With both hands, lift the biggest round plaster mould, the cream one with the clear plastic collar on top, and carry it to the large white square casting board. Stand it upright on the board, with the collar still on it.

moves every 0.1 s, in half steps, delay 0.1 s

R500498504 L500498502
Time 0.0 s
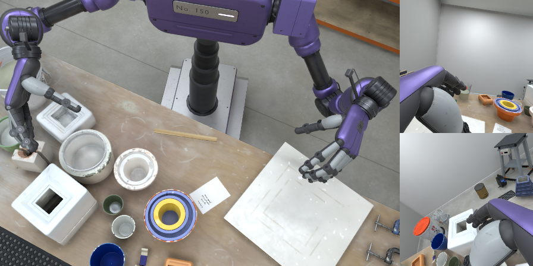C565 R385785390567547443427530439168t526482716i537682718m507683719r478684713l451681680e315823531 L603804384423562484508534594168t526518716i537318718m507317719r478316713l451319680e668879482

hold
L500498504i502500500m501500500r500518502l500504502
Li503500500m502500500r501572489l503539511
Li504500500m503500500r503603448l510593492
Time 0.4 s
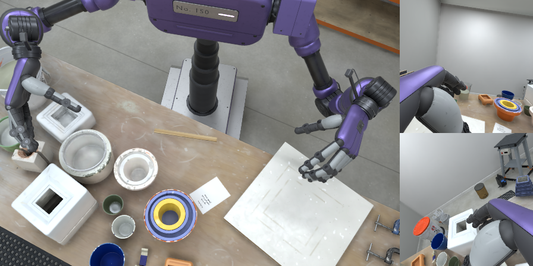C565 R385785390567547443427530439168t526482716i537682718m507683719r478684713l451681680e315823531 L603804384423562484508534594168t526518716i538318718m507317719r478327714l451322682e669879482

Lm503500500r504588407l513606444
Lr504540419l509568421
Ll503519437
Ll500500476
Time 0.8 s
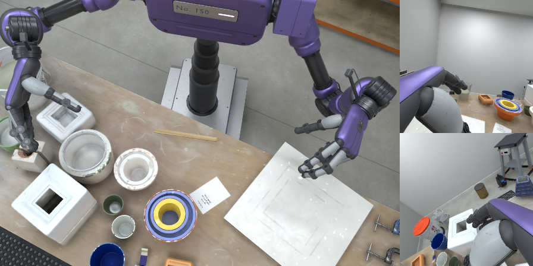C565 R385785390567547443427530439168t526482716i537682718m507683719r478684713l451681680e315823531 L603804384423562484508534594168t526519716i541318718m511317719r482430622l463435622e669879482

Lr500500496l500497492
Ll501498495
Ri501500500m501500500r500482502l500496502 Ll501499495
Ri503500500m502500500r501428488l503461511
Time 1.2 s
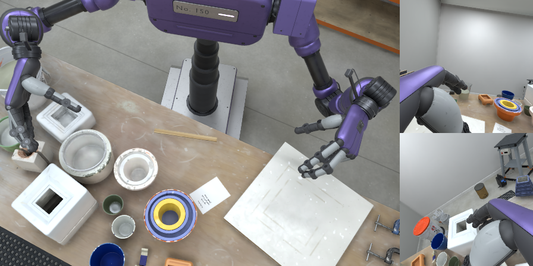C565 R385785390567547443427530439168t526482716i537682718m507683719r478684713l451681680e315823531 L603804384423562484508534594168t526519716i541318718m511317719r482430616l463431606e668879482

Ri504500500m503500500r503397448l510407492
Rm503500500r504412407l513394444
Rr503460419l509432421
Rr502492457l503481437
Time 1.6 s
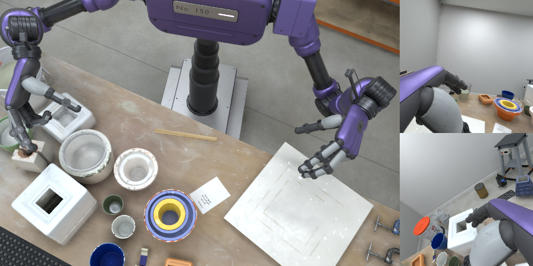C565 R385785390567547443427531439168t526481716i541682718m510683719r482571641l462571651e315823531 L603804384423562484508534594168t526519716i541318718m511317719r483430616l463432604e668879482

Rl500500476
Rr501500497l500503492
Rr500501498l501502495e501496490
Rl501501495e490476507
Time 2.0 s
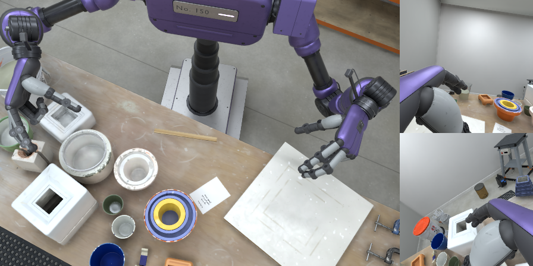C565 R385785390567547443427530439168t526481716i541682718m511683719r483570617l462568608e315823531 L603804384423562484508534594168t526519716i541318718m511317719r483430616l463432604e668879482

R500498504e487466513
Re485462517
R498498504e487460513
Re489464511
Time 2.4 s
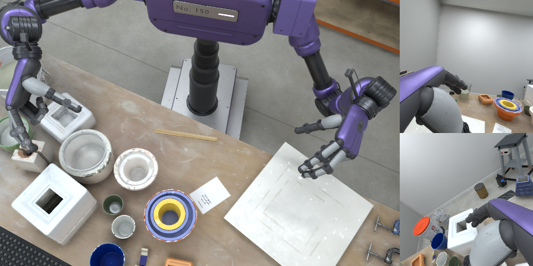C565 R385785389567547443427530439168t526481716i541682718m511683719r483570616l463568604e311814537 L603804384423562484508534594168t526519716i541318718m511317719r483430616l463432604e668879482

Re492468507
Re496470500
Re496470500
Re496474498
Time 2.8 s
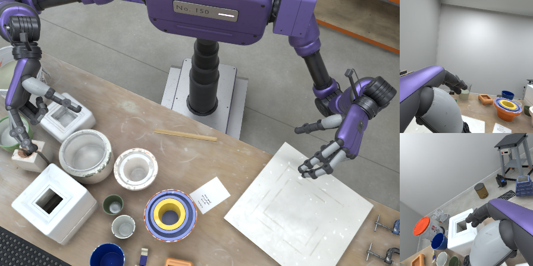C565 R385785389567547443427530439168t526481716i541682718m511683719r483570616l463568604e308804544 L603804384423562484508534594168t526519716i541318718m511317719r483430616l463432604e668879482

Re498482494
Re499484490
Re499480492
Re501486486
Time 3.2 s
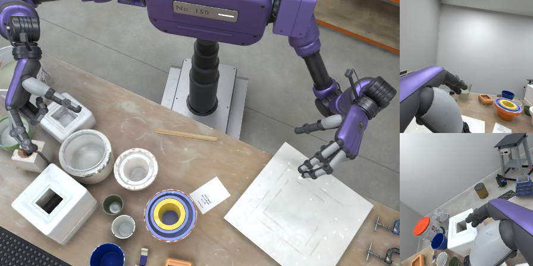C565 R385785389567547443427530439168t526481716i541682718m511683719r483570616l463568604e306796548 L603804384423562484508534594168t526519716i541318718m511317719r483430616l463432604e669879481

Re501490484
Re501488484
Re501490484
Re503490480
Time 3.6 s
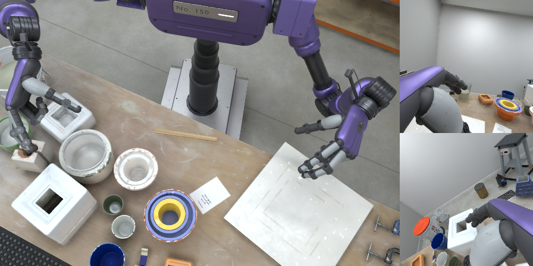C565 R385785389567547443427530439168t526481716i541682718m511683719r483570616l463568604e305791551 L603804384423562484508534594168t526519716i541318718m511317719r483430616l463432604e669879482

hold
hold
hold
hold
R500500506 L481492511508504497500
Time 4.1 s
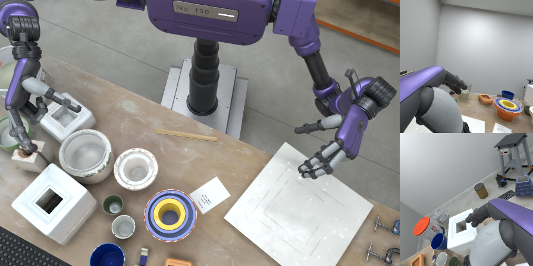C565 R385785390567547443427530439168t526481716i541682718m511683719r483570616l463568604e305788553 L603804384423562484508534594168t526519716i541318718m511317719r483430616l463432604e668879482

R500502506502500502500 L457486519516508495500
R500506506 L438478526519508491500
R501508508504498502500 L428476533521510489500e519436431
R501510510504498502500 L421472540523510490500e511430421
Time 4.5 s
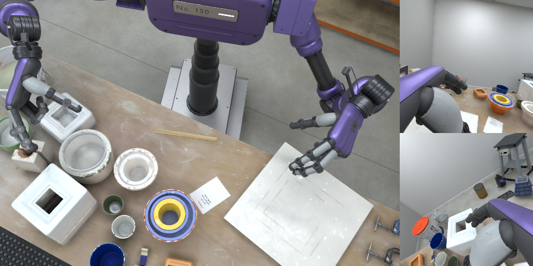C565 R385786390567548443426530440168t526481716i541682718m511683719r483570616l463568604e305788552 L595802388425566494514524596168t526519716i541318718m511317719r483430616l463432604e673871475

R501508510504498502500 L415466544523510490500e509424419
R501510510504498502500 L411462546521510491500e534404438
R501508512504498504500 L409460548520508493500e553388454
R501508514506498504500 L411462548518506497500e521408448
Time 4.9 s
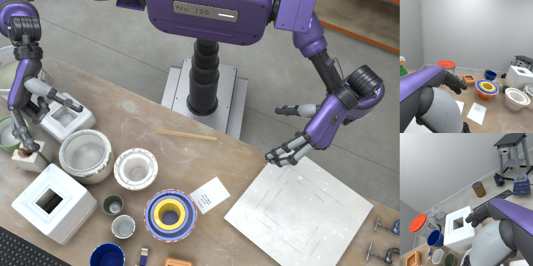C565 R385789392566551446427531440168t526481716i541682718m511683719r483570616l463568604e305788553 L576797397432572513522503597168t526519716i541318718m511317719r483430616l463432604e679852460

R501510512506498504500 L411464546514504499500e469444432
R501512508506498502500 L407466542510502499500e441464426
R501510510506498502500 L405466545510502499500e435464428
R501506514504498504500 L403466547506502502500e456448443
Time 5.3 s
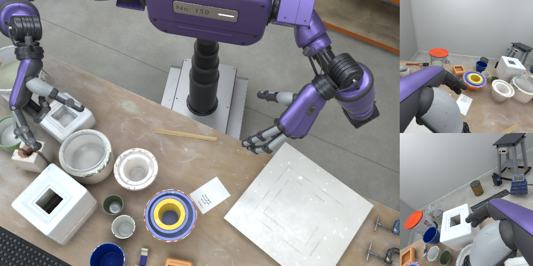C565 R386792394566555448426532441168t526481716i541682718m511683719r483570616l463568604e305788552 L557791407437573525525489596168t526519716i541318718m511317719r483430616l463432604e678833445

R501508514504498504500 L405470543504500502500e458448449
R501510512506498504500 L404476539502498500500e436464444
R499510510506498504500 L400478537e422474445
R499510512506498504500 L396480537496496502500e443456456
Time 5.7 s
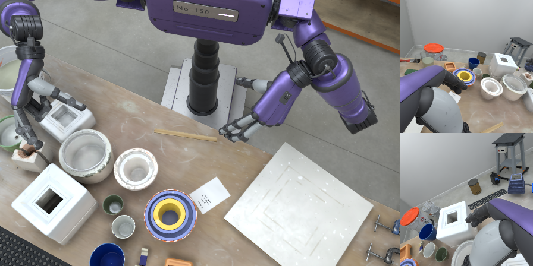C565 R386794396565559451426533441168t526481716i541682718m511683719r483570616l463568604e305788552 L537785416439574529525483595168t526519716i541318718m511317719r483430616l463432604e666820432

R501512514506498502500 L396484535494494502500e443452460
R501510514506498502500 L398488533490494503500
R499514512508498503500 L394496531488494503500
R499514510508496505500 L392502527484492503500
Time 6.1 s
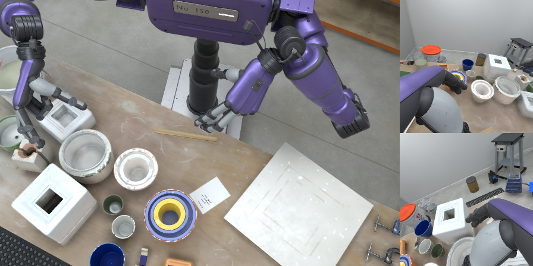C565 R386798399564562454426534442168t526481716i541682718m511683719r483570616l463568604e305788551 L515783422439575524521486597168t526519716i541318718m511317719r483430616l463432604e651807421

R501512512508496505500 L394506527482492503500e430458475
R501512512508498503500 L395510525480494501500e438458478
R501514510508498503500 L397516521476494502500e421478481
R499518508508498505500 L397528517474496502500e413502486
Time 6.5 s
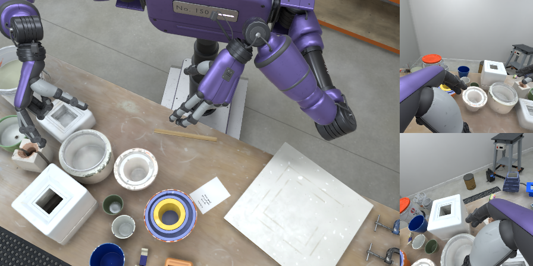C565 R385801401562567460426535443168t526481716i541682718m511683719r483570616l463568604e306788549 L491785426439578512516497599168t526519716i541318718m511317719r483430616l463432604e632795413

R498518506508496505500 L397536515474498504500e419516491
R500518506508496505500 L403544511474502504500e436526496
R500520504508498505500 L410554506474504502500
R500520500508498505500 L416564500476510502500
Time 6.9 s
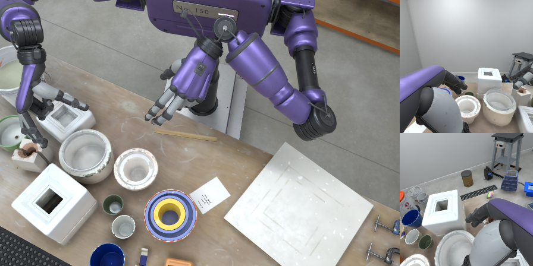C565 R385806403561572466426536444168t526481716i541682718m511683719r483570616l463568604e306789545 L470793427440580496514516598168t526519716i541318718m511317719r483430616l463432604e611792410

R498520498508498505500 L424572497480516501500
R500520496508498505500 L433580495484524499500e521568509
R500522494508498505500 L443584492486528499500e543568509
R499520492508498503500 L455586491492532501500e561570512
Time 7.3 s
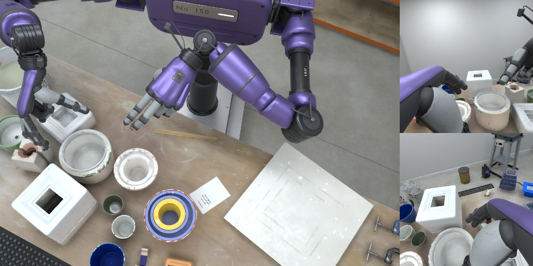C565 R384811402558576471425537445168t526481716i541682718m511683719r483570616l463568604e307790540 L453809425442581490526531591168t526519716i541318718m511317719r483430616l463432604e604799411

R499520492508498503500 L465584490496534500500
R501516492506498504500 L479574491500532502500e565578520
R499512492 L489560493502528502500e560570520
R500508494502500502500 L496546496502522502500e551544515
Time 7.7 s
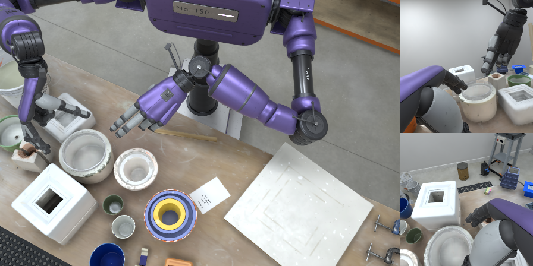C565 R384816400557579477425538446168t526481716i541682718m511683719r483570616l463568604e308791535 L444827424444583500550533580168t526519716i541318718m511317719r483430616l463432604e613810413

R500506498 L500532498502516502500
R502502500500500502500 L502518500502508504500
L502504500500502504500
hold
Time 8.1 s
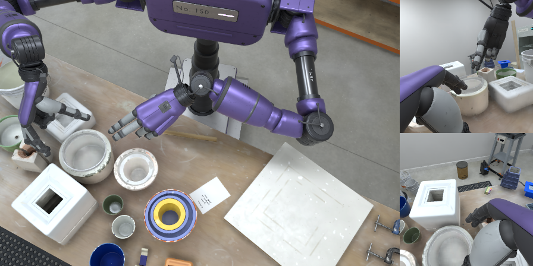C565 R384818399556580479425538447168t526481716i541682718m511683719r483570616l463568604e309792533 L443836423446583510561531573168t526519716i541318718m511317719r483430616l463432604e620814414

R498498504
L500500502
hold
hold
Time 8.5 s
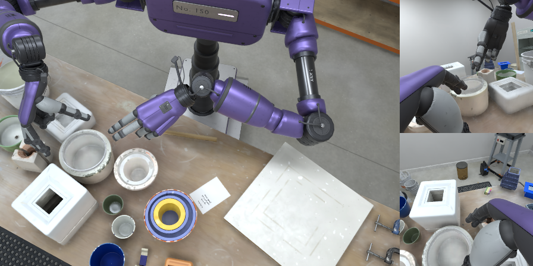C565 R384818399556580478425538447168t526481716i541682718m511683719r483570616l463568604e309792533 L443836423445583509560532573168t526519716i541318718m511317719r483430616l463432604e620815415

R500496504 L500498504
hold
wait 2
R507510491 L498514504502500502500
R513526479 L496530504504498506500
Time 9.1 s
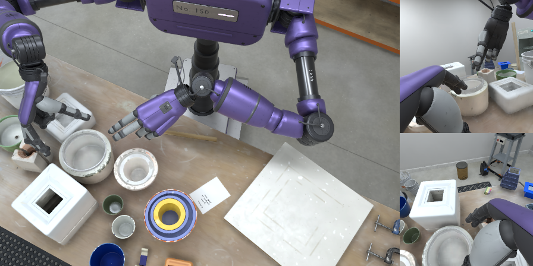C565 R384818399556580478425538447168t526481716i541682718m511683719r483570616l463568604e309791533 L444836423444583509560532573168t526519716i541318718m511317719r483430616l463432604e620815415

R516544475 L496548500505498508500
R514552477498502500500 L496558500505498510500
R511552487 L498558504e520558523
R508548495 L498554506502500504500e515542519
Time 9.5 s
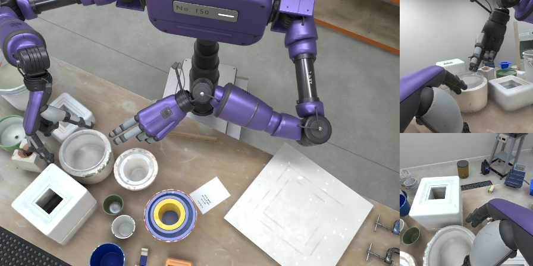C565 R386827394556580479424538447168t526481716i541682718m511683719r483570616l463568604e310795529 L442845423441580511558532575168t526519716i541318718m511317719r483430616l463432604e622826418

R506540500 L498544502e509534515
R504536504 L496538500e503528512
R511524507 L490524497e494514504
R517510511500500500500 L484510495e488502499
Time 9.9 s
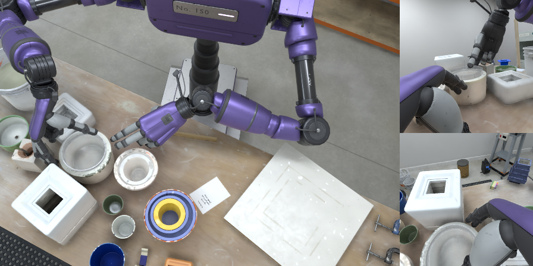C565 R388837393555580478424538447168t526481716i541682718m511683719r483570616l463568604e310798530 L442855423440579512557532575168t526519716i541318718m511317719r483430616l463432604e624834421

R521502511502498500500 L484504495500500498500
R523500508502496498500 L486500495502500496500
R525500508502494496500 L485500493502500494500
R529502512502492494500i500494502m500495501 L483502493502502494500
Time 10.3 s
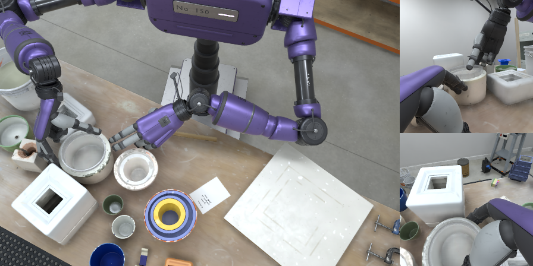C565 R391838394556580478424538446168t526481716i541688716m511687718r483570616l463568604e310799529 L439856422439578513557532575168t526519716i541323720m511317719r483430616l463432604e621834421

R529500512500492494500i500490504m500492502e507506481 L484504495i501490497
R529500512500492496500i500485506m500487503 L486504497502502496500i501487496
R529498512500492494500i499482507m500483504 L488502499500502496500i501484495m500496500
R529496512i499477509m500480504 L490500499i502481494
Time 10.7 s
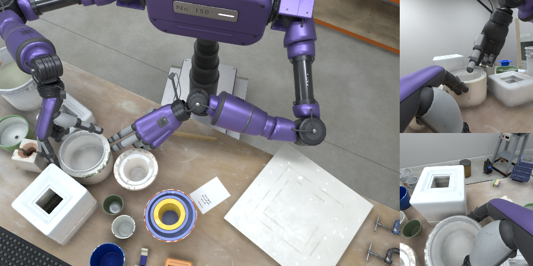C565 R393838395555580478425536444168t526481716i542697713m511695717r483570616l463568604e310798530 L437855421439578512557533575167t526519716i541329722m511321720r483430616l463432604e620834421

R529494514500494494500i498474509m500479504 L488498499502504496500i502477493m501492499
R527492512500494496500i498472509m500477504 L488496497i502474491m501489498
R529488514i498471509m500477503 L488492497m502487498
R533482514i498471509m500477503 L488484497i503471490m502484498
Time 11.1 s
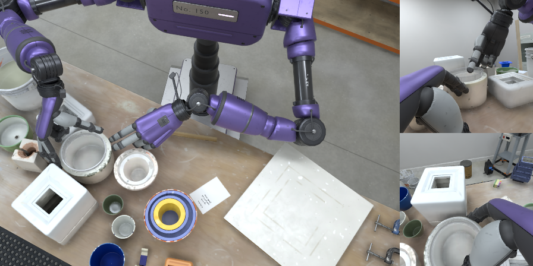C565 R393837395556580478426536444168t526481716i542692715m511690718r483570616l463568604e310798531 L437855421438577511556535575163t526519716i540333722m510326720r483430616l463432604e621835421

R535476518i498473508m500478502 L492472499m503481497
R537466519i499474508m501479502 L494460502i504471492m503478497e493452480
R535458520i499474507m501478502 L494446504m504477496e495450480
R533456518 L492444507i505472493m505475496e497454482
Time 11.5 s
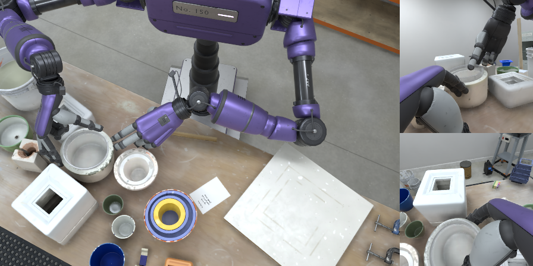C565 R393833396556580477425536444168t526481716i541685718m510686719r483570616l463568604e310797530 L439852422439579512556531577162t526519716i539335721m509327720r483430616l463432604e620832420

R533474516500492496500i498474507m502478502 L490458503i505474493m505475495e497468488
R531492512 Li505476493m506475495e499482492
R529498512502492494500 Li505476493m506474494
L484484497492508505500i506476493m506473494
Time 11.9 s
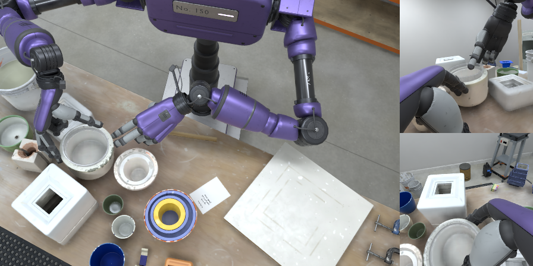C565 R394828397554580476424535444168t526481716i542683718m510683719r483570616l463568604e310795528 L440847423441580513556530577164t526519716i539333721m509324720r483430616l463432604e620827418

R531494512 Li506477494m507472493
Rm502479501 Li506478494m507470493
R531498512 Li506479495m507469493
Li506481495m507468492
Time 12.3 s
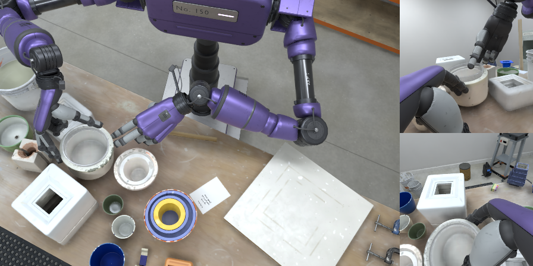C565 R394828396555580476424535445168t526481716i542682718m510683719r483570616l463568604e310795528 L440847423441579512556530578165t526519716i540332721m510323720r483430616l463432604e620828418

Lm507467492
Li505482495m507467491
Li505483496m507465491
Li505484496
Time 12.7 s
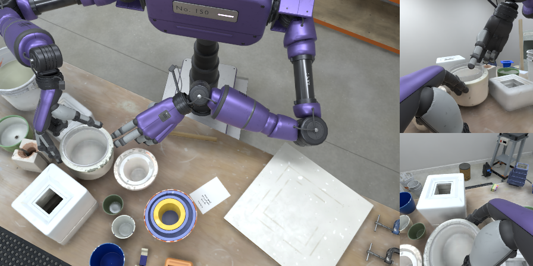C565 R393828396555580476424535445168t526481716i542682718m510683719r483570616l463568604e310795529 L440847423440579512555530578165t526519716i541332721m511322720r483430616l463432604e620828418

R533490514m503480501 L484474497i505485497m506464490
R533474514i497476506 L484456499i504486497m506463490
R533452512 L484436499i504486497e499454484
R533434512 L484418499m507462489e497438480
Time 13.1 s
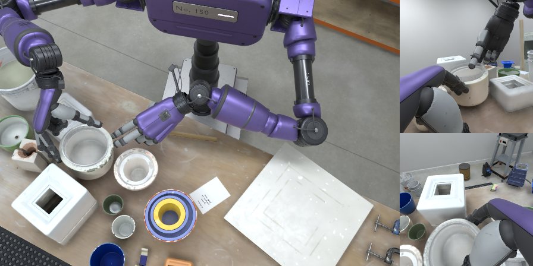C565 R393826396555580476424535445168t526481716i542682718m511683719r483570616l463568604e310795528 L440845423440579512555529578166t526519716i540333722m511321720r483430616l463432604e619827418

R535422512 L484404499m507462489e497432480
R539412507 L488396497m507461489e501428480
R546414503 L496398494e507432483
R556428496502486496500 L505410490490512505500i505487497m507461489e519446491
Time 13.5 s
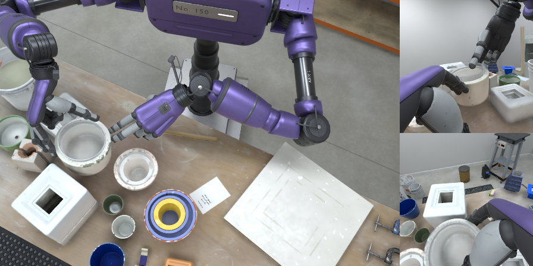C565 R394810396555580475424535446168t526481716i542682718m511683719r483570616l463568604e312790523 L441830422440579512554529579167t526519716i540332722m511320719r483430616l463432604e618816414

R571446489502484496500 L517428485490510505500e536456496
R587462480502482494500 L533446478492508505500m507462489
R602476471500482494500m503481501e546500409 L546462471492508503500m507462488
R618484462500480494500e553502402 L560472462492508503500m507462488
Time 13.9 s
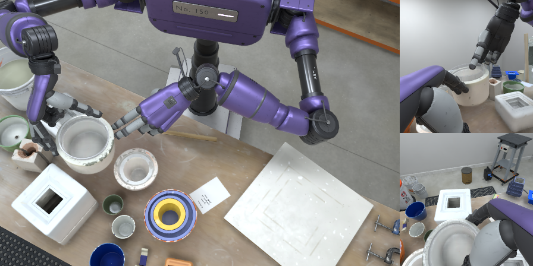C565 R401799392555581478425535444168t526481716i541682718m511682719r483570616l463568604e317786510 L448818419439579509551530581168t526519716i540331722m511318720r483430616l463432604e623807413

R628490459500480494500i498477505m503482501e561502400 L570478461492508503500
R636494461500478494500e565506401 L574484463492508503500i505488496
R636494463498478494500i498478505 L574482463492508501500
R636498467498480494500i498479505m504483501 L574488467494508498500i505487497
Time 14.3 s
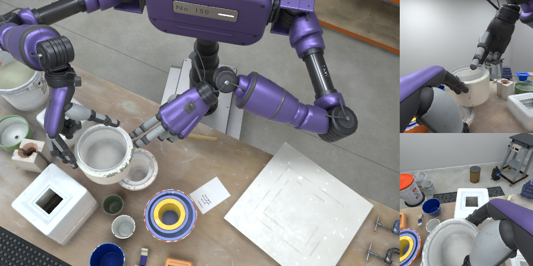C565 R420797380556581483429536439168t526481716i541683718m511682719r483570616l463568604e328783492 L465816410437578505545531584168t526519716i540331721m511316719r483430616l463432604e642806418

R638496465497480492500 L574486467494510500500i503488498m510464489
R640494470498478494500i499481505m504485501e577508421 L576486471494510500500i503490498m511466490e593486542
R641494474496478494500i499482505e577504425 L578484473492510499500i502490497m512467490e593480546
R641494476496478494500i499483504m503486500e579508428 L576484473492510499500i502489497m513467490e587482548
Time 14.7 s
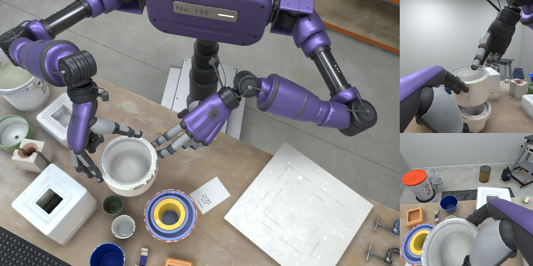C565 R442797370557581488435537434168t526481716i541682718m511681720r483570616l463568604e342782475 L485816403436577502539530587168t526519716i542330722m508314719r483430616l463432604e662807426

R639496478497478492500i499484504e584510432 L576486475494512498500m514468490e584482552
R641496480497478492500i499484504m503487500e586512436 L577488477494512498500i501489497m514468491e582484557
R643492482495478492500i499485504e586510440 L579486479492512499500m515469491e578482561
R644492488495478492500m503487501e588510444 L579486483492512501500i500489497e577482565
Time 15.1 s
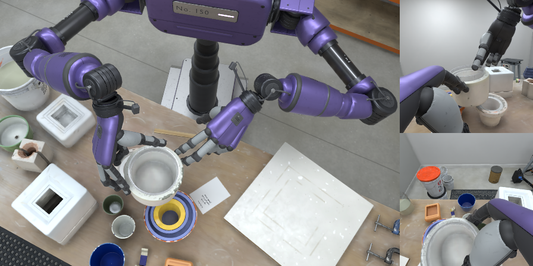C565 R464798361558581493440537429168t526481716i541683718m511681719r483570616l463568604e358779461 L505816397436576498533530590168t526519716i543330722m508314719r483430616l463432604e682804439

R642494490495478492500i499486504e591510448 L579486483494510500500m516470491
R642498492496478494500m503487501e593514452 L579488483494510498500i499491497m517470491
R644498494496478494500i500486504e595514455 L579490485494510498500m517471492
R644500498495478492500i500486504e593514460 L581492488494510500500i498491498m517471492
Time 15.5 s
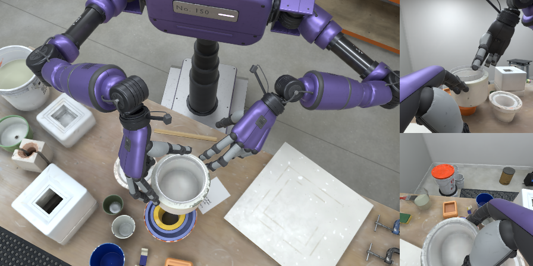C565 R488798354558581499447537424168t526481716i541685717m511683719r483570616l463568604e376777451 L526816393435576495527530591168t526519716i543328721m509315719r483430616l463432604e700800456

R644502500495478492500i500486504e596512463 L582494490494510500500i498493498m517471492
R643504504495478492500e596514467 L582498490494508500500i498494498
R643504506495478492500i500487504e598512471 L580498491492506501500
R639508511496478494500 L582502494492506499500i499494499
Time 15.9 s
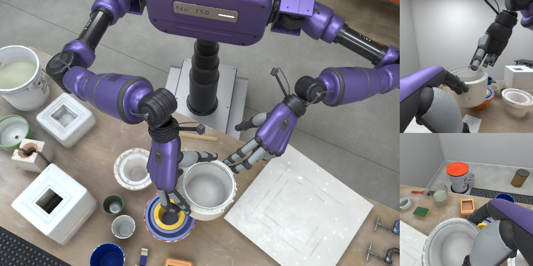C565 R512800348559581505455537419168t526481716i542685717m511684719r483570616l463568604e395775444 L546818391434575492522529593168t526519716i541329721m514320720r483430616l463432604e715795477

R641510512495480492500 L584504494494504498500i499495500m511464490
R639514515495480492500 L584508492494502500500i499497500m510463489
R638518521496480494500i499487504m502484502e594496490 L582512494494502500500i499497499m509462489
R638522523496482494500m502483502 L580516499494502498500m508461489
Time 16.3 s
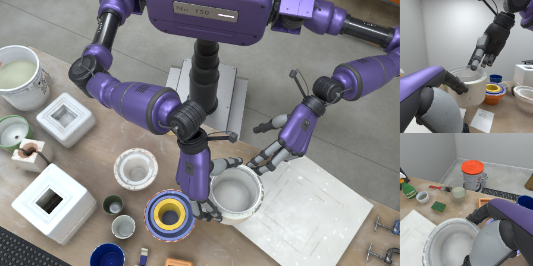C565 R536804345558581511464538415168t526481716i542686717m512685719r483570616l463568604e416775440 L566822391434574488516530594167t526519716i540329722m516322720r483430616l463432604e725788499

R636522525495482492500i499487504 L580518501494500498500i500499500m507458488
R634528527495482492500m502482502 L578522501494498498500m506458488
R630528527496482494500 L576524499494498498500m505456487
R624528530496484494500m502482502 L568526501496500496500i501497499m504456487
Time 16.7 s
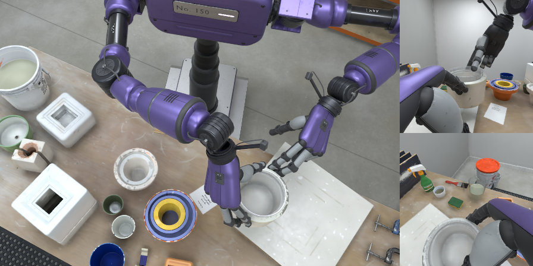C565 R559811344557581517473538412168t526481716i542686717m512685719r483570616l463568604e436774439 L586828392434573483509530595167t526519716i539329722m515322720r483430616l463432604e729778521

R610530533495486492500e565424518 L556530502498500498500i501495498m504455487e500504504
R591538534495488492500m502481502 L538538501496502498500m505455486
R572540529495490492500i500486504 L520540499496504498500i501497499m506454486
R554540530498490494500 L504540498
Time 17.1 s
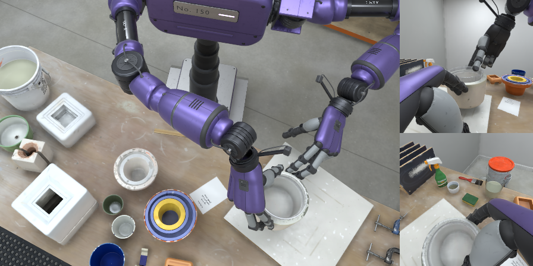C565 R578820344556580521480538410168t526481716i541687717m512685719r483570616l463568604e451766442 L602837393436573478502531595168t526519716i540328721m510320720r483430616l463432604e729774535

R540538531m501480501 L494536494i501500501m508457486
R532530534i501486504m501480501 L486528497496510498500i501501501
R531522536 L482522499i501502501m511459487
R531516536500490496500m502480501 L484520499i502496498
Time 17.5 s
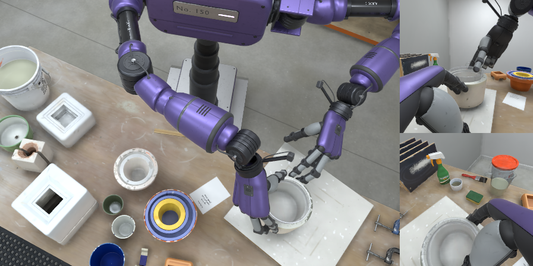C565 R582830343556580520480537409168t526481716i541687717m511684719r483570616l463568604e453769442 L605847393436573476498529596168t526519716i540328721m508315718r483430616l463432604e730778537

R531514536 L482516497496516494500i501491497m513462488
R529510536506488498500 L480514495500516494500i500490497m512464489
R531508538510488497500 L478512496506516496500i499499500m511466490
R535508540512488497500i502486504m502481501 L478514494508514495500i499499500m509468491
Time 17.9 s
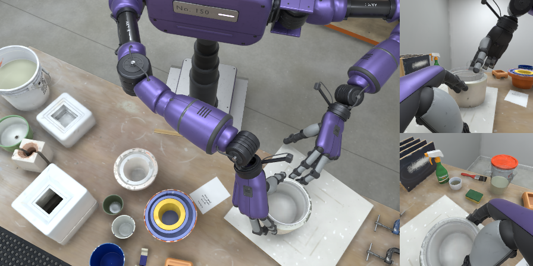C565 R582834343556580519479536409168t526481716i541687717m511683719r483570616l463568604e453772442 L606850393437574475498531595168t526519716i542323720m512311717r483430616l463432604e730780537

R535510542 L475516490508514495500i500496499m507472493
R535512542510488497500 Lm504475494
Li500497499m503479496
Ri499487504 L484514477m502479496
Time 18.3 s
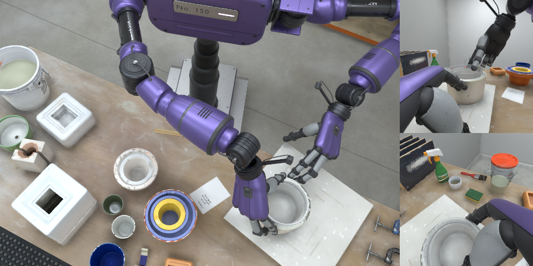C565 R582834343556580520479537409168t526481716i544686717m513683719r483570616l463568604e455772442 L605850396436574479500527596168t526519716i541317718m518307716r483430616l463432604e730778536

R531508540i498487504 Lm501479496
R529508538m499480502 Lm500480496
R524504528510492497500i497487504 L493516484499508492500m499480496
R519502521508494499500e553514510 L496516494498508494500m498480496
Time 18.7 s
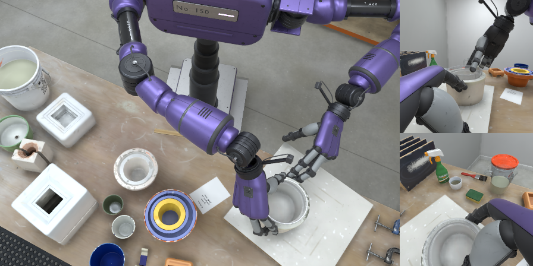C565 R582835343556581519480536409168t526481716i544686717m513683719r483570616l463568604e454772442 L604850396436574479501528596168t526519716i541319719m518312718r483430616l463432604e730778536

R513500513506496500500m499481501 L500514500498508494500i500499500m497481497
R508496505506498500500i498491502m499484501 L504508506498508494500m496484497
R500490498i499495501m500487500 L507502516m495487497
R491478493i499501499m500492500 L512492525m494488497
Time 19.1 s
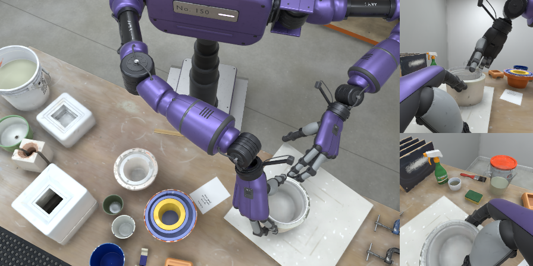C565 R582835341555581518478535409167t526481716i541676720m511674720r483570616l463568604e456771442 L605851396435573477502532595168t526519716i541318718m515310719r483430616l463432604e730780538

R485462491i500506498m500498500 L518472529m495492497
R479448491i501511496m501504500 L522458527m497505500
R480448495i502513496m500513499 L522454523m501516502
R482452497m500514499 L519456515m502516503
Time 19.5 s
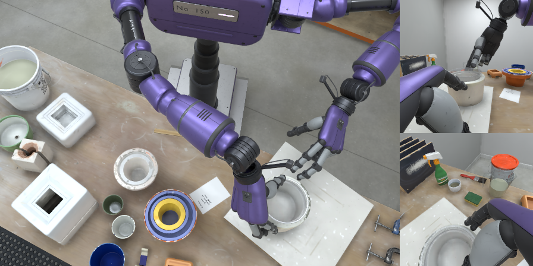C565 R580828338556580522480538410162t526481716i540671722m511668721r483570616l463568604e459769443 L609846401436574479504531595168t526519716i541319719m509299716r483430616l463432604e728769545

R484454501 L519456511500500500500m502512502
R484454503 L519456511
R484452505m500502500e527486510 L519454511
R486450505e527482512 L519454507
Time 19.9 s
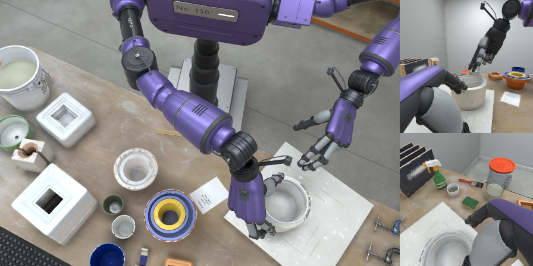C565 R576819337555580521480538410168t526481716i541677720m511682720r483570616l463568604e458765444 L613836404437574479504531595168t526519716i541319719m511316719r483430616l463432604e725753549

R486452505 L518456505
R488456507 L516460505
R490468507 L510468505
R494484506 L504484504
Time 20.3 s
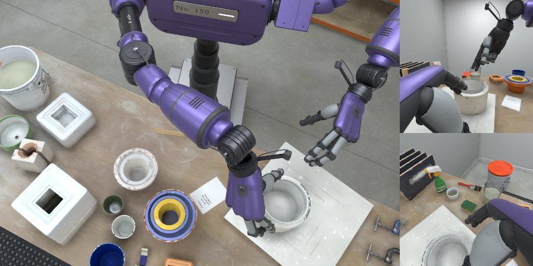C565 R573809337556580521480538410168t526481716i541677720m511683720r483570616l463568604e457758445 L617827404437575479504531595168t526519716i541319719m511317719r483430616l463432604e717733551

hold
hold
hold
L500496506
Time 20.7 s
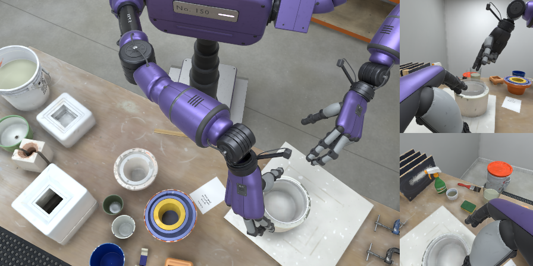C565 R573807337555580521480538410168t526481716i541677720m511683720r483570616l463568604e457758445 L618825404437574479504531595168t526519716i541319719m511317719r483430616l463432604e715730551

hold
R498496504
hold
R498496506
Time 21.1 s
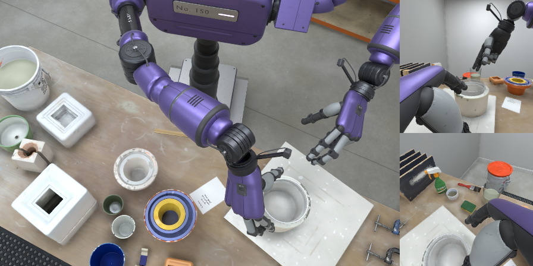C565 R573807337555580521480538410168t526481716i541677720m511683720r483570616l463568604e457758445 L618825404436574479504531595168t526519716i541319719m511317719r483430616l463432604e715730552

hold
hold
hold
hold
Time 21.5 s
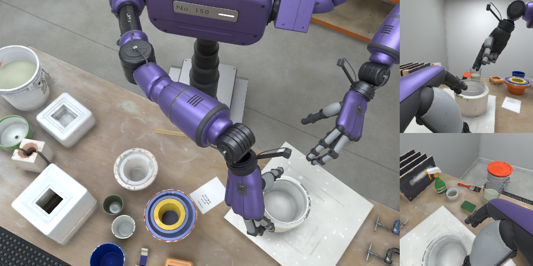C565 R573807337556580521480538410168t526481716i541677720m511683720r483570616l463568604e457758445 L618825404436574479504531595168t526519716i541319719m511317719r483430616l463432604e715729551

hold
hold
hold
hold
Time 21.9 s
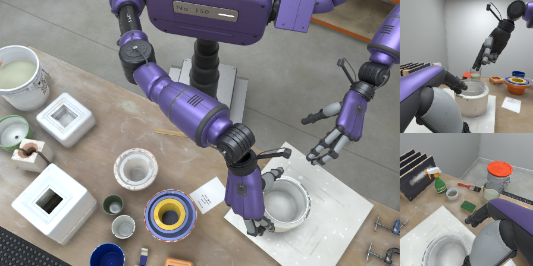C565 R573807337556580521480538410168t526481716i541677720m511683720r483570616l463568604e457758445 L618825404436574479504531595168t526519716i541319719m511317719r483430616l463432604e715729552

hold
hold
hold
hold
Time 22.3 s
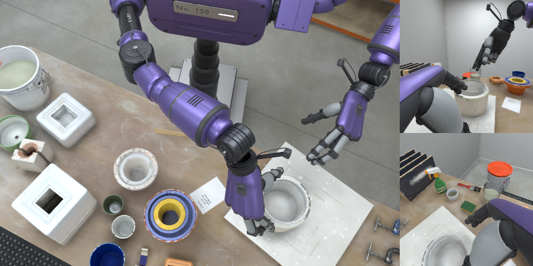C565 R573807337555580521480538410168t526481716i541677720m511683720r483570616l463568604e457758445 L618825404436574479504531595168t526519716i541319719m511317719r483430616l463432604e715729552

done
